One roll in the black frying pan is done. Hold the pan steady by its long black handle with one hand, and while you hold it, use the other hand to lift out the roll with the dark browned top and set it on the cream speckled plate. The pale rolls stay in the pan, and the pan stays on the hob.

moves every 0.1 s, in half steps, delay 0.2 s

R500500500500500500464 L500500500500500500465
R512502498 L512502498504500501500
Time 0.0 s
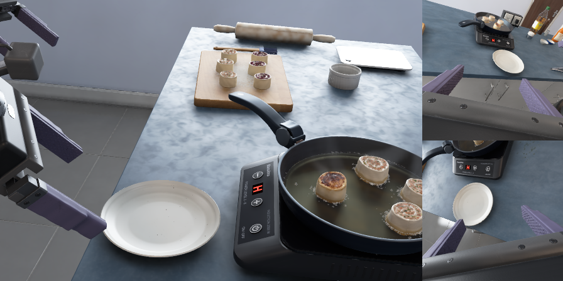C530 R466588359548579539540520411110e351527349 L418585467580544460461489409110e305520445

R531506495 L531504499510502502500
R552512490 L551508498516504504500
R569516488 L567510496521504505500
R585516489 L582510495527506506500
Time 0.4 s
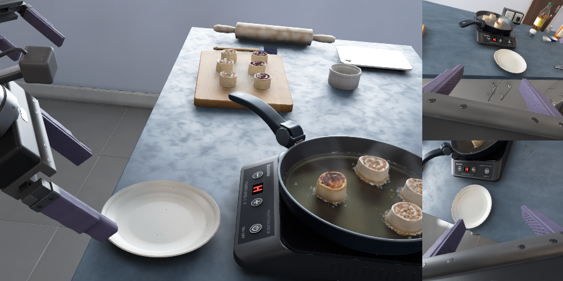C530 R470589359548579539540520411106e354525348 L423586467579547461459493409108e307519446

R599518489 L594510496532506505500
R606520492 L602510496534506505500
R610518497 L606508494535506508500
R609516503 L606504494535506508500
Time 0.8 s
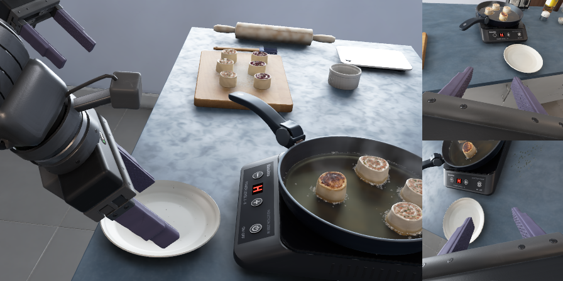C530 R490593357547579539540520411074e374516340 L442589466575558468455510411075e319517451

R608514509498502500500 L604502494536506506500
R605512516494502501500 L604502494536508506500
R604510524490504502500 L604502494536508506500
R599506538488504502500 L604504496536506506500
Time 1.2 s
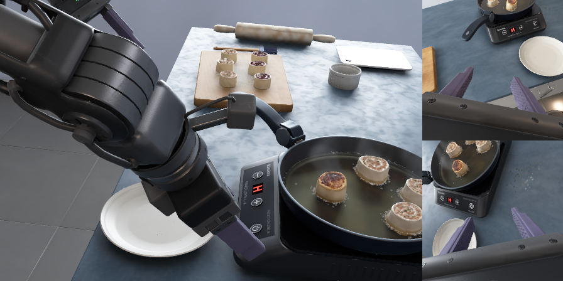C530 R514597358546580538540520410074e400514334 L465590465569569481448530420075e338517455

R593502551488504502500 L604504496536506506500
R569498549490504502500 L582502497528504504500
R539494538 L549500499518502503500
R518492529496502499500 L528498502512502500500
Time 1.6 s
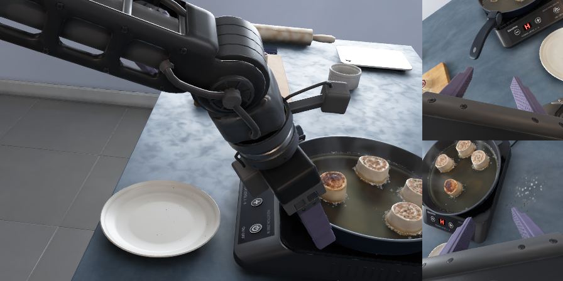C530 R536599367544585530537513408074e423519331 L489591464565576496442546433075e361520451

R512494524e521504520 L522500501510502500500
R514496525496500499500e519502531 L524502500510502502500
R516496529496500501500e520502538 L526502500510502502500
R516496527496502501500e518502537 L526502500510502502500
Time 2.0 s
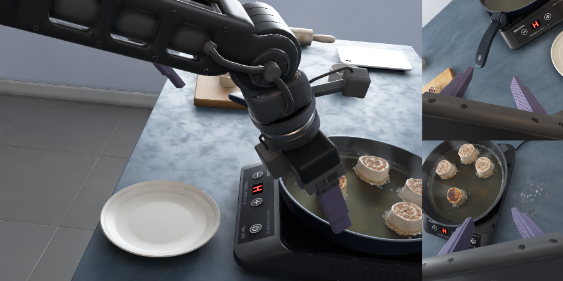C530 R541599373544586527536511407074e430522332 L496592464564577502440551438075e370523447

R515496533496502501500e519502547 L528502500510502502500
R513496545494502501500e518504564 L535504499512502502500
R514494555492500501500e519506574 L540506500514502502500
R513494559491502503500e518510578 L540510500514502502500
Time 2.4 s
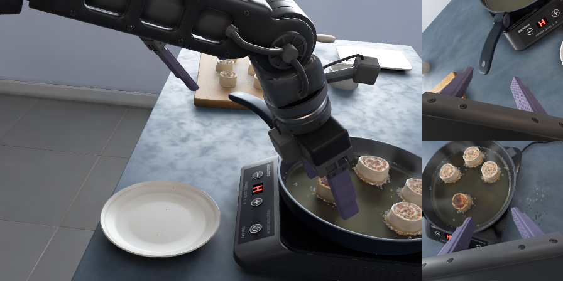C530 R545599380542587523535508407074e435522341 L503593464562578506438554443075e377527444

R510498566491502503500e517516588 L540514500
R507502572491502503500e514522595 L538516500504500499500
R506508566493502503500e511524585 L530516503
R504514549494502501500e510524564 L518514503
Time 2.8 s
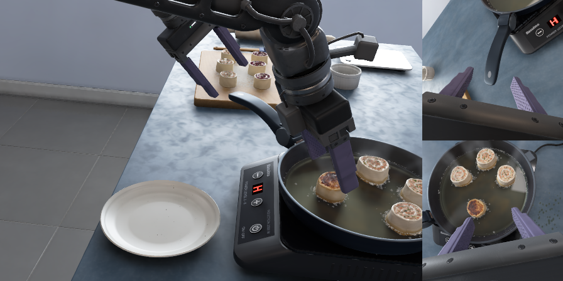C530 R548599394540590517534503406074e438525359 L513596463561579512436557448075e387534441

R504518529e510522542 L506508501
R503518517e508516524
R501510506e506510511
Re503504505
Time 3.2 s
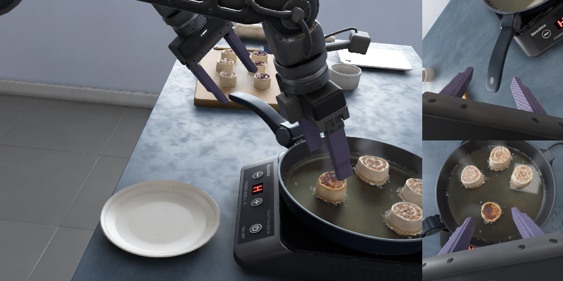C530 R549602404540591514533500406074e440529373 L517599464561578512436558449075e392539441

L498498500
hold
hold
hold
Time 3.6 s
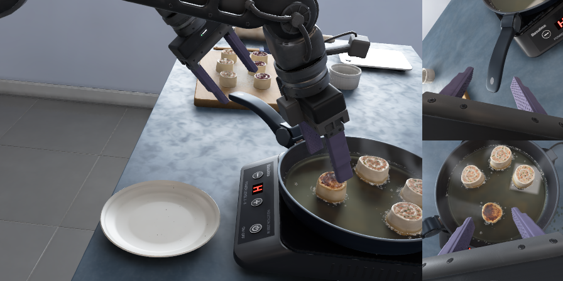C530 R550603404540591514533500406074e441530374 L517598464561578512436558449075e392539441

hold
R496496499 L494496501
R494494499
hold
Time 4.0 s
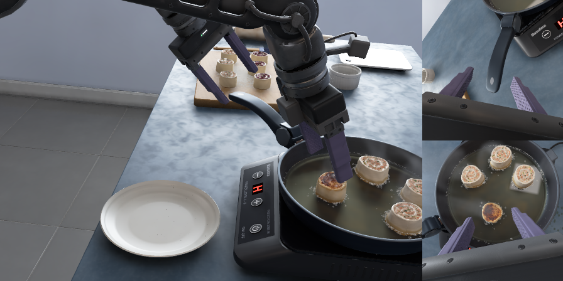C530 R550603404540591514533500406074e441530374 L517598464561578512436558449075e392538441

L496496499
hold
hold
L504512501
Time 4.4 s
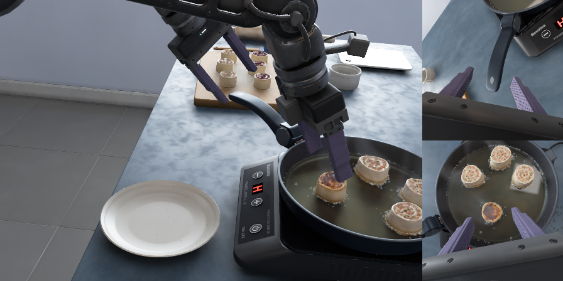C530 R549603404540591514533500406074e440530374 L517598464561578512436558449075e391538441

L510524500500500500494
L518534501
L522536503
L521534505498500500494
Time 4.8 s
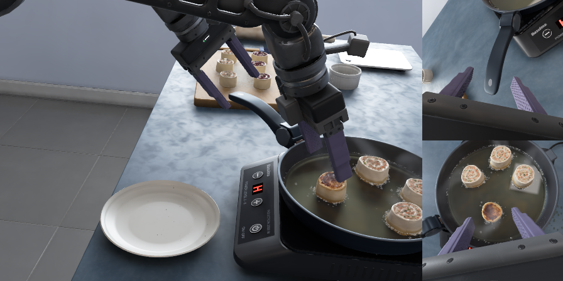C530 R549603404540591514533500406074e440530374 L519602464561578512436558449075e393540441

L517526505
L514520502500500500494
L508514501
L502506500500500498494
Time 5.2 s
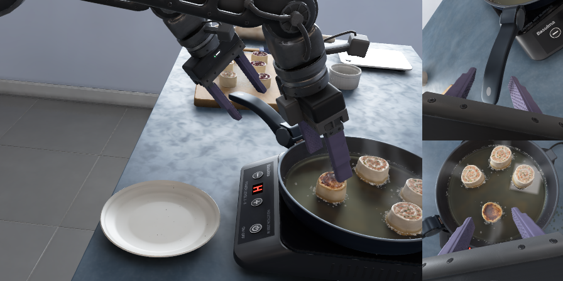C530 R549603404540591514533500406074e440530374 L524609465561579512436557448060e399548441

hold
L498496500500500500495
hold
L496500501500500500494
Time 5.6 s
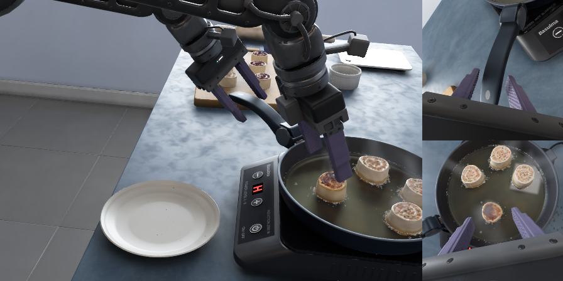C530 R549603404540591514533500406074e440530374 L525611465561578512436557449048e400550441

L496500499
L496498499500500500494
hold
L496498501500500500494
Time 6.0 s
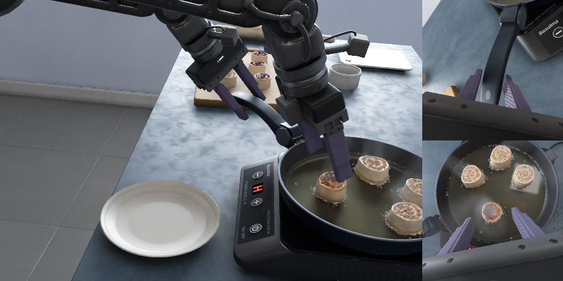C530 R549603404540591514533500406074e440530374 L525611465561579512436557449037e400550441

hold
L496498499500500500494
hold
L496498499500500500494
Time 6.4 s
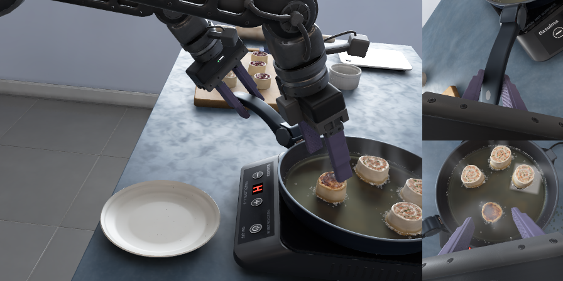C530 R549603404540591514533500406074e440530374 L525611465561579512436557449033e400550441

hold
hold
R499512504e506510513
R505528507e511518522
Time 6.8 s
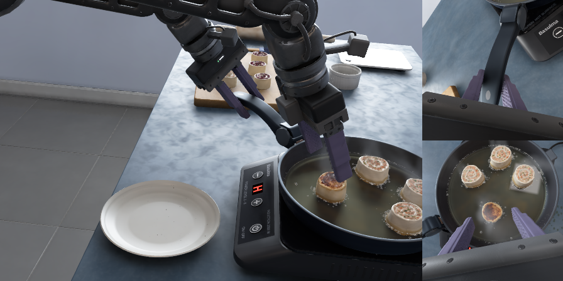C530 R549603404540591514533500406074e440530374 L525611465561579512436557449033e400550441

R511540510e517522523
R513544508500500500497e522524518
R513542506500498500496e522524512
R513536506e519524509
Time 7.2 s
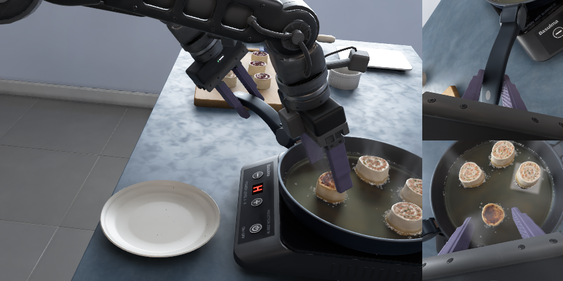C530 R552610406540591514533500406074e442533378 L525611465561579512436557449033e400550441

R509526505
R506516503
R502506502502500498497
hold
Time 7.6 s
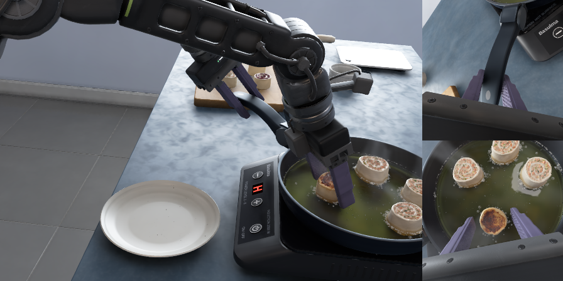C530 R555618407539591514534500406070e446537380 L525611465561579512436557449033e400550441

R496498499500500500497
hold
R496498499500500500497
hold
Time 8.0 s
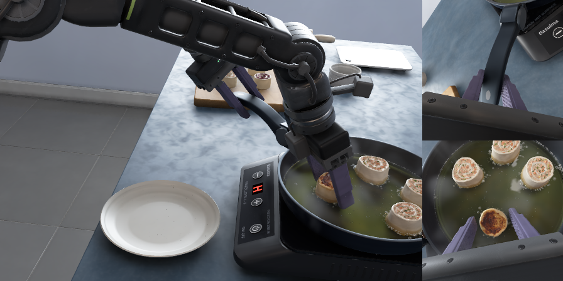C530 R555619407539591515534501406064e447538380 L525611465561579512436557449033e400550441

R498496500500500500497
hold
R496498499500500498497
hold
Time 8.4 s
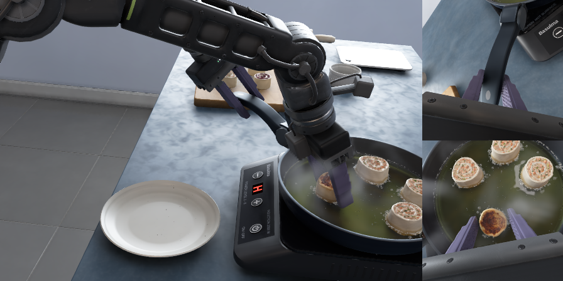C530 R555619407539591515534501406058e447538379 L525611465561579512436557449033e400550441

R496496501500500500497
hold
R498498500498500500497
hold
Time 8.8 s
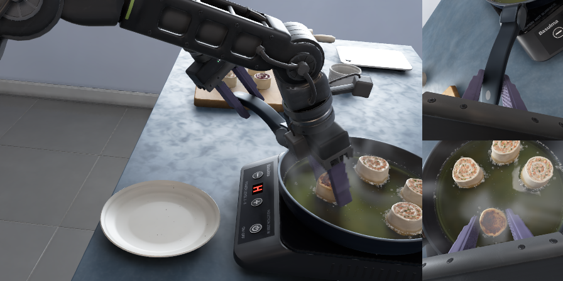C530 R555618407540591515534501406052e446537379 L525611465561579512436557449033e400550441

R496498501500500500497
hold
R498498500500500500497
hold
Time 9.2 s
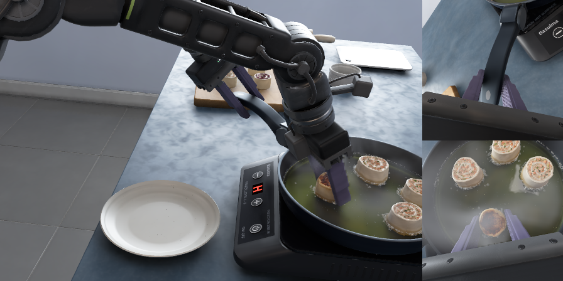C530 R555619407540591514534500406046e447538380 L525611465561579512436557449033e400550441

hold
R496494499500500500497
R496478499
R494462499
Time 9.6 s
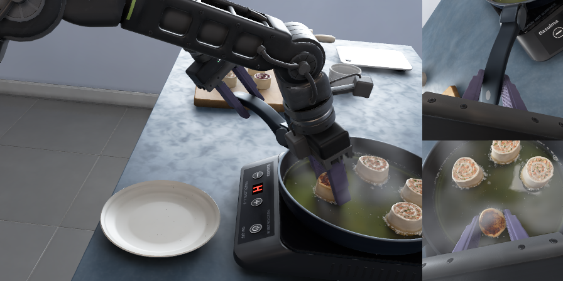C530 R555619407539591514534500406042e447538380 L525611465561579512436557449033e400550441

R490448498
R486442498
R484448496
R486460496
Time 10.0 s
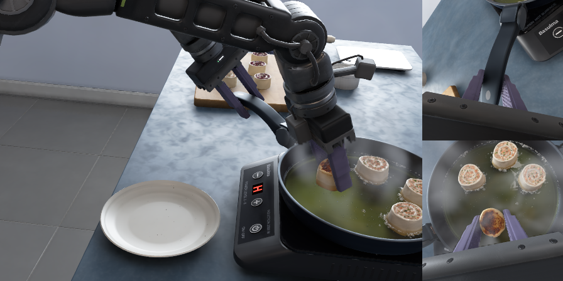C530 R554610407539591514534500406042e445536379 L525611465561579512436557449033e400550441

R492478497
R496492499
hold
R496498501
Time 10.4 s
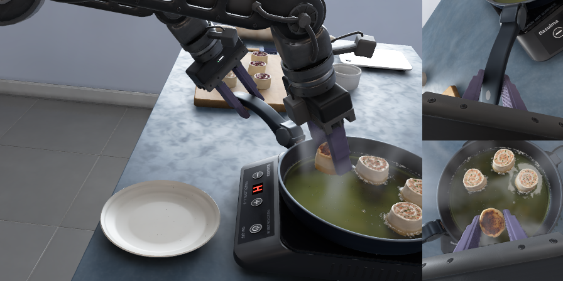C530 R552604406539591514534500406042e443533377 L525611465561579512436557449033e400550441

hold
hold
hold
hold
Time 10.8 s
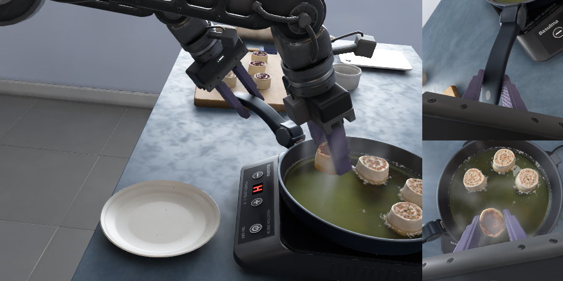C530 R552604406539591514534500406042e443533377 L525611465561579512436557449033e400550441

hold
hold
hold
hold
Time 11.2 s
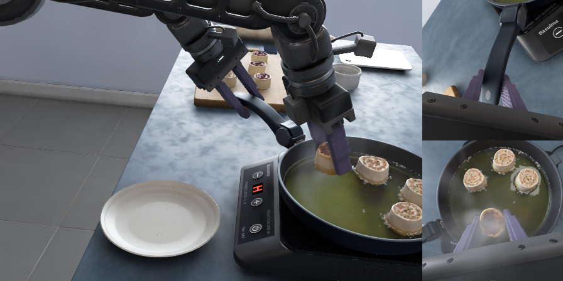C530 R552604406539591514534500406042e443533377 L525611465561579512436557449033e400550441

hold
hold
hold
hold
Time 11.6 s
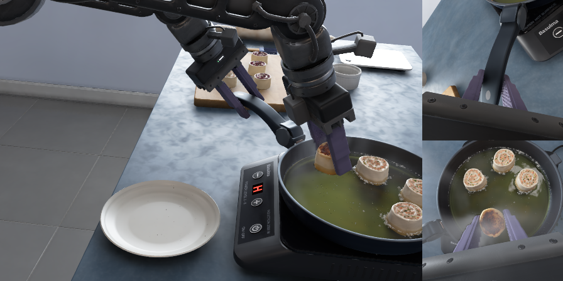C530 R552604406539591514534500406042e443533377 L525611465561579512436557449033e400550441

hold
hold
hold
hold
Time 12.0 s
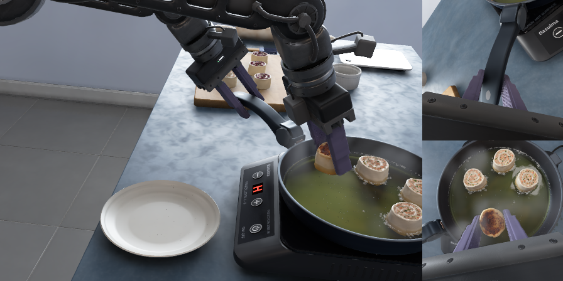C530 R552604406539591514534500406042e443533377 L525611465561579512436557449033e400550441

hold
hold
hold
hold
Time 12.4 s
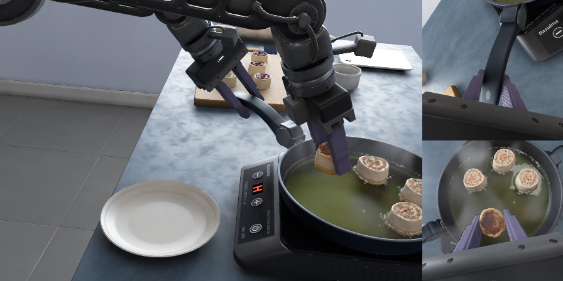C530 R552604406539591514534500406042e443533377 L525611465561579512436557449033e400550441

hold
hold
hold
hold
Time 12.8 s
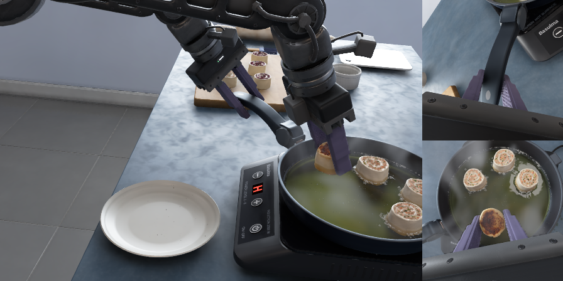C530 R552604406539591514534500406042e443533377 L525611465561579512436557449033e400550441

hold
hold
hold
hold
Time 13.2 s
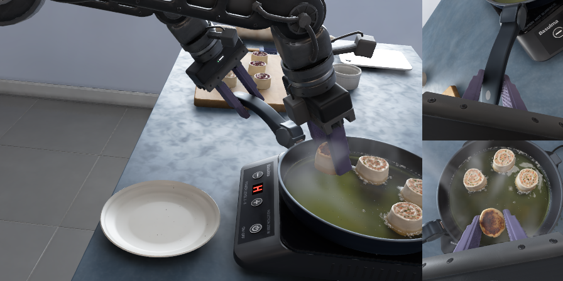C530 R552604406539591514534500406042e443533377 L525611465561579512436557449033e400550441

hold
hold
hold
hold
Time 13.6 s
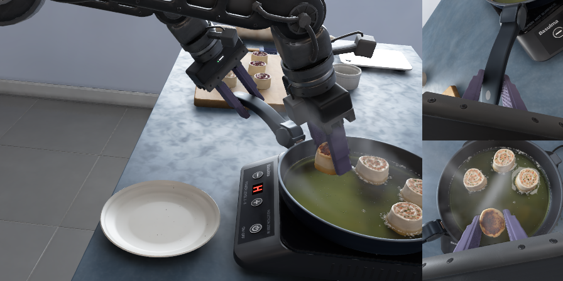C530 R552604406539591514534500406042e443533377 L525611465561579512436557449033e400550441

hold
hold
hold
hold
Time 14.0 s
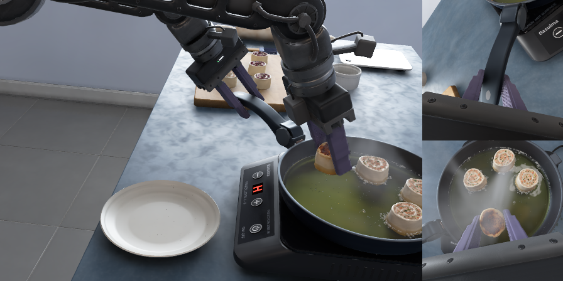C530 R552604406539591514534500406042e443533377 L525611465561579512436557449033e400550441

hold
hold
hold
hold
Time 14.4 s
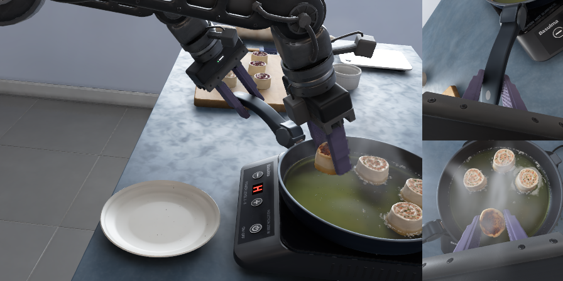C530 R552604406539591514534500406042e443533377 L525611465561579512436557449033e400550441

R494496501
R480498501
R462498500e469478503
R443498499e452470511
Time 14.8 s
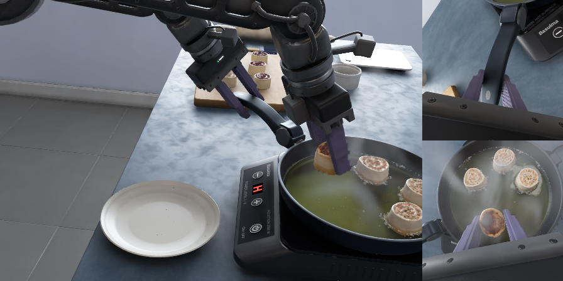C530 R551604406539591514534500406042e442533377 L525611465561579512436557449033e400550441

R429500501e439468515
R415502501e426470519
R405504499e415472523
R401508501e411480529
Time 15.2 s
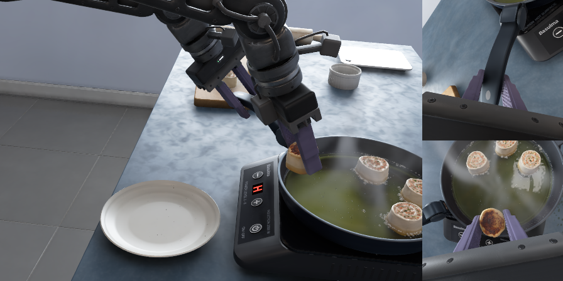C530 R538604406540591515534500406042e432526378 L525611465561579512436557449033e400550441

R399514500e408488532
R399520500e408498534
R401524501e411500525
R403532499e418506522
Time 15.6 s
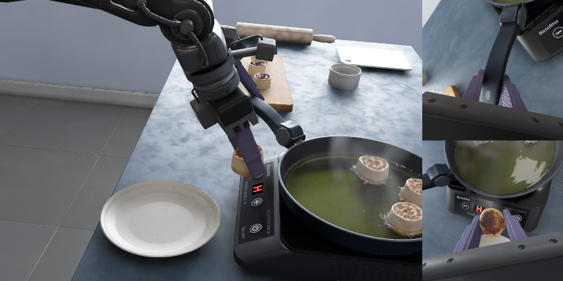C530 R517607406540590515534500406042e412521383 L525611465561579512436557449033e400551441

R407542500e427506515
R419552500500500500500e445504504
R433556500e466500495
R451558501e489500494
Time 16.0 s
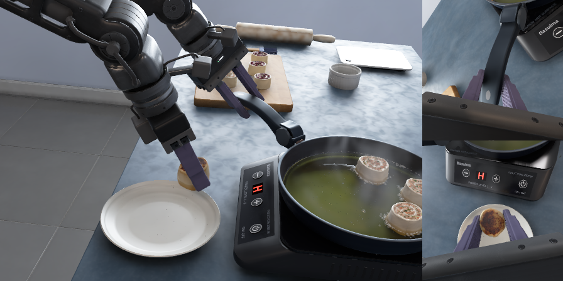C530 R496615406540590515534500406042e393521387 L525611465561579512436557449033e400551441

R465556501e507498497
R478548499e518498499
R488540498e525496498
R494530499e522498499
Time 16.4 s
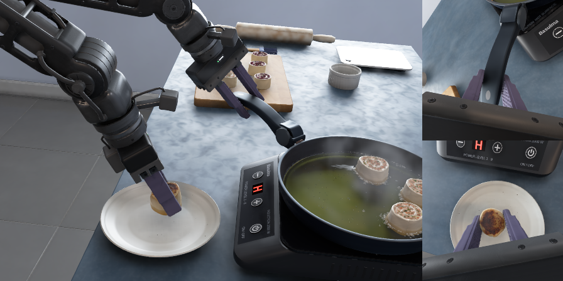C530 R487629406540590515534500406042e390521385 L525611465561578512436557449033e400550441

R496518499e518500501
R496508501e510500500
Re506500501
hold
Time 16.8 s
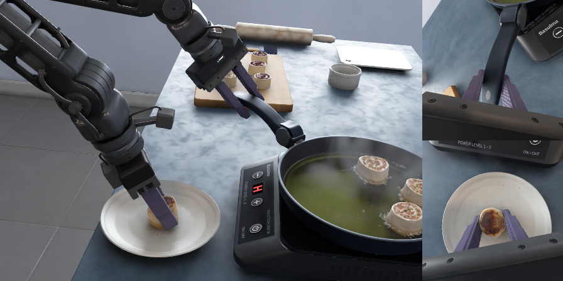C530 R486634406540590515534500406042e393520385 L525611465561578512436557449033e400550441

hold
hold
hold
hold
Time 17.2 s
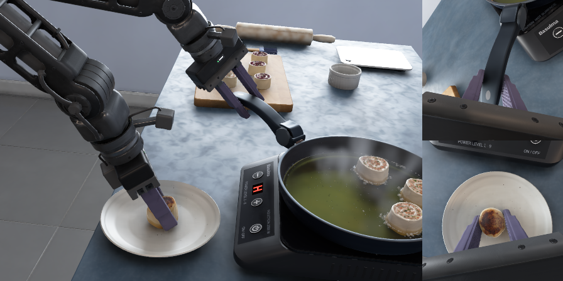C530 R486634406540590515534500406042e393520385 L525611465561578512436557449033e400550441

hold
hold
hold
hold
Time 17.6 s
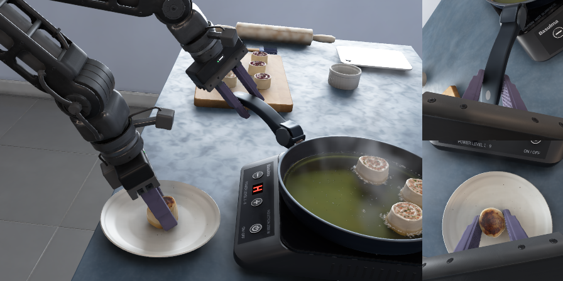C530 R486634406540590515534500406042e393520385 L525611465561578512436557449033e400550441

hold
hold
R498500500500500500528
hold
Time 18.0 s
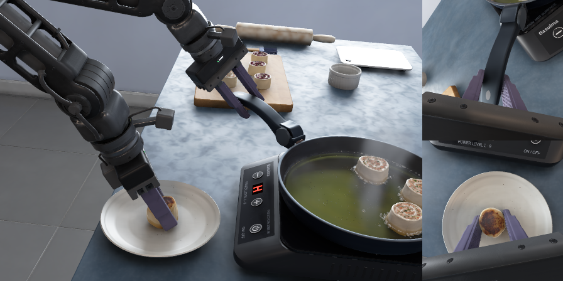C530 R486634406540590515534500406042e393520385 L525611465561578512436557449033e400550441

R498498500
hold
hold
hold
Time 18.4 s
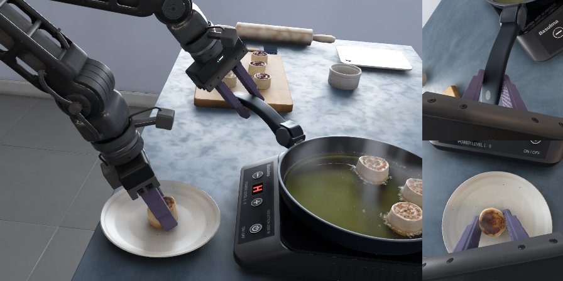C530 R486634406540591515534500406048e393520385 L525611465561578512436557449033e400550441

hold
hold
R496488499 L496498499500500500540
R492472497 L496498499500500500540
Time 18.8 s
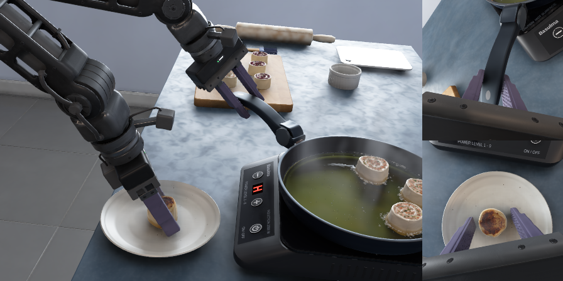C530 R486635406540591515534500406070e393520385 L525611465561578512436557449033e400550441

R488452496500500500540 L496498499500500500540
R484436496 L496498499500500500540
R484424496498500500500 L496498499500500500540
R486418496e448510496 L498496500500500500540
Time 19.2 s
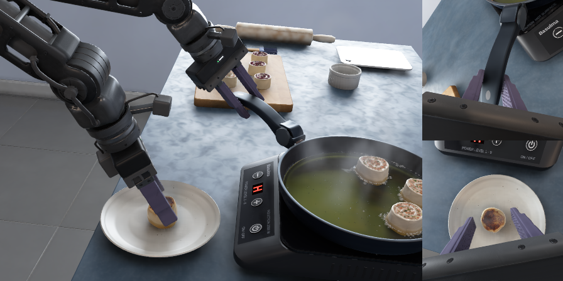C530 R485627405540591515534501406070e388520385 L525611465561579512436557449037e400550441

R488422496e457514501 L498498500500500500540
R490432496e465522519 L498498500500500500540
R492446499e477518517 L492490499500500498540
R494456499 L480476497500500498532
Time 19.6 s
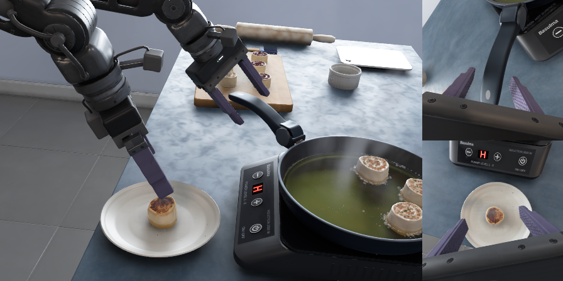C530 R482610404540591514534500406105e375523384 L525611465560579512436557449073e400551441

R494470497 L467458493
L453446491
L443438489
L439434488
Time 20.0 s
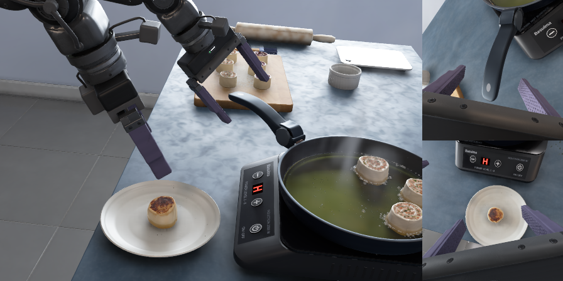C530 R481602404540591514534500406110e371526386 L520605464561578512437558449109e396544441

L441438489
L449448490500500502500
L457458491
L466468495
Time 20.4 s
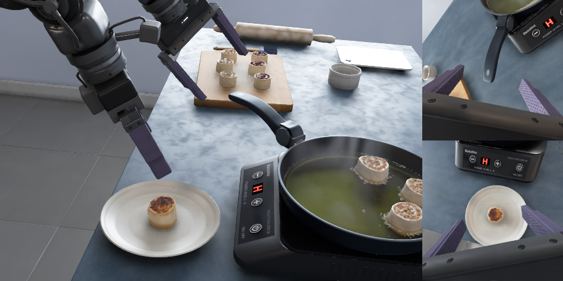C530 R481602404540591514534500406110e371526386 L507591462562578512437558449110e384530439

L476478496
hold
hold
hold
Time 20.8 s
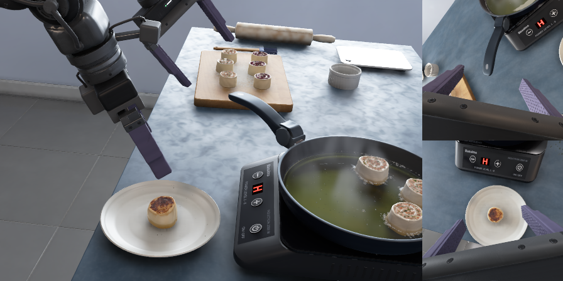C530 R481602404540591514534500406110e371526386 L501585461561578512436558449110e376525439

hold
L498498498
R500500498
hold
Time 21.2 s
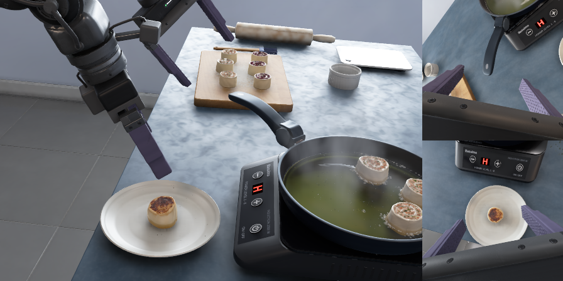C530 R481602404540591514534500406110e371526386 L501585461561578512436557449110e376525439

L498500498
hold
hold
hold
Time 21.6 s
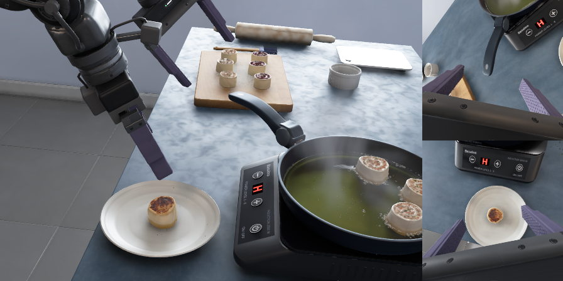C530 R481602404540591514534500406110e371525386 L501586460561578512436557449110e376525439

hold
hold
hold
hold
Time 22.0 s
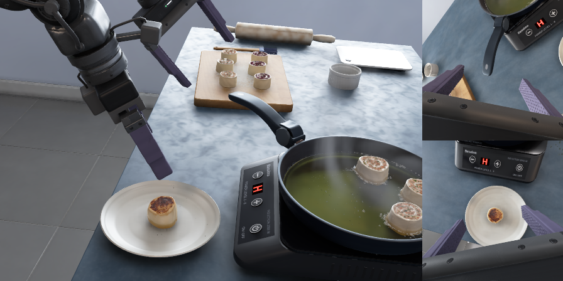C530 R481602404540591514534500406110e371525386 L501586460561578512436557449110e376525439

hold
hold
hold
hold
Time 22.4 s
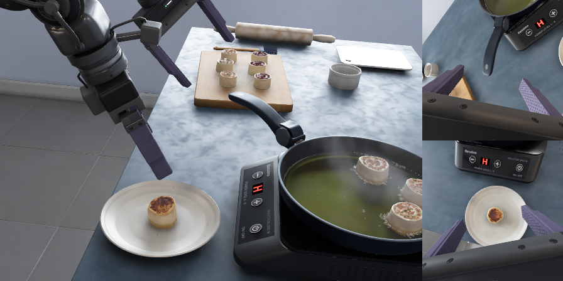C530 R481602404540591514534500406110e371525386 L501586460561578512436557449110e376525439

hold
hold
hold
hold
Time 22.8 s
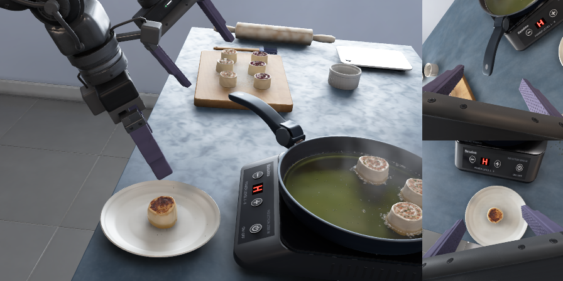C530 R481602404540591514534500406110e371525386 L501586460561578512436557449110e376525439

hold
hold
hold
hold
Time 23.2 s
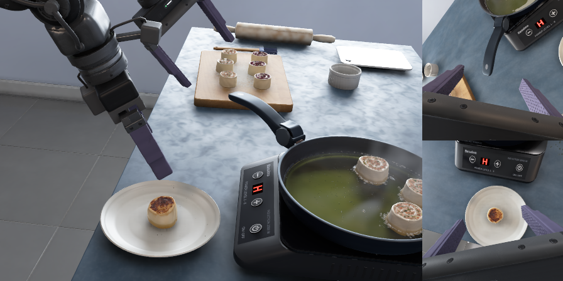C530 R481602404540591514534500406110e371525386 L501586460561578512436557449110e376525439

done
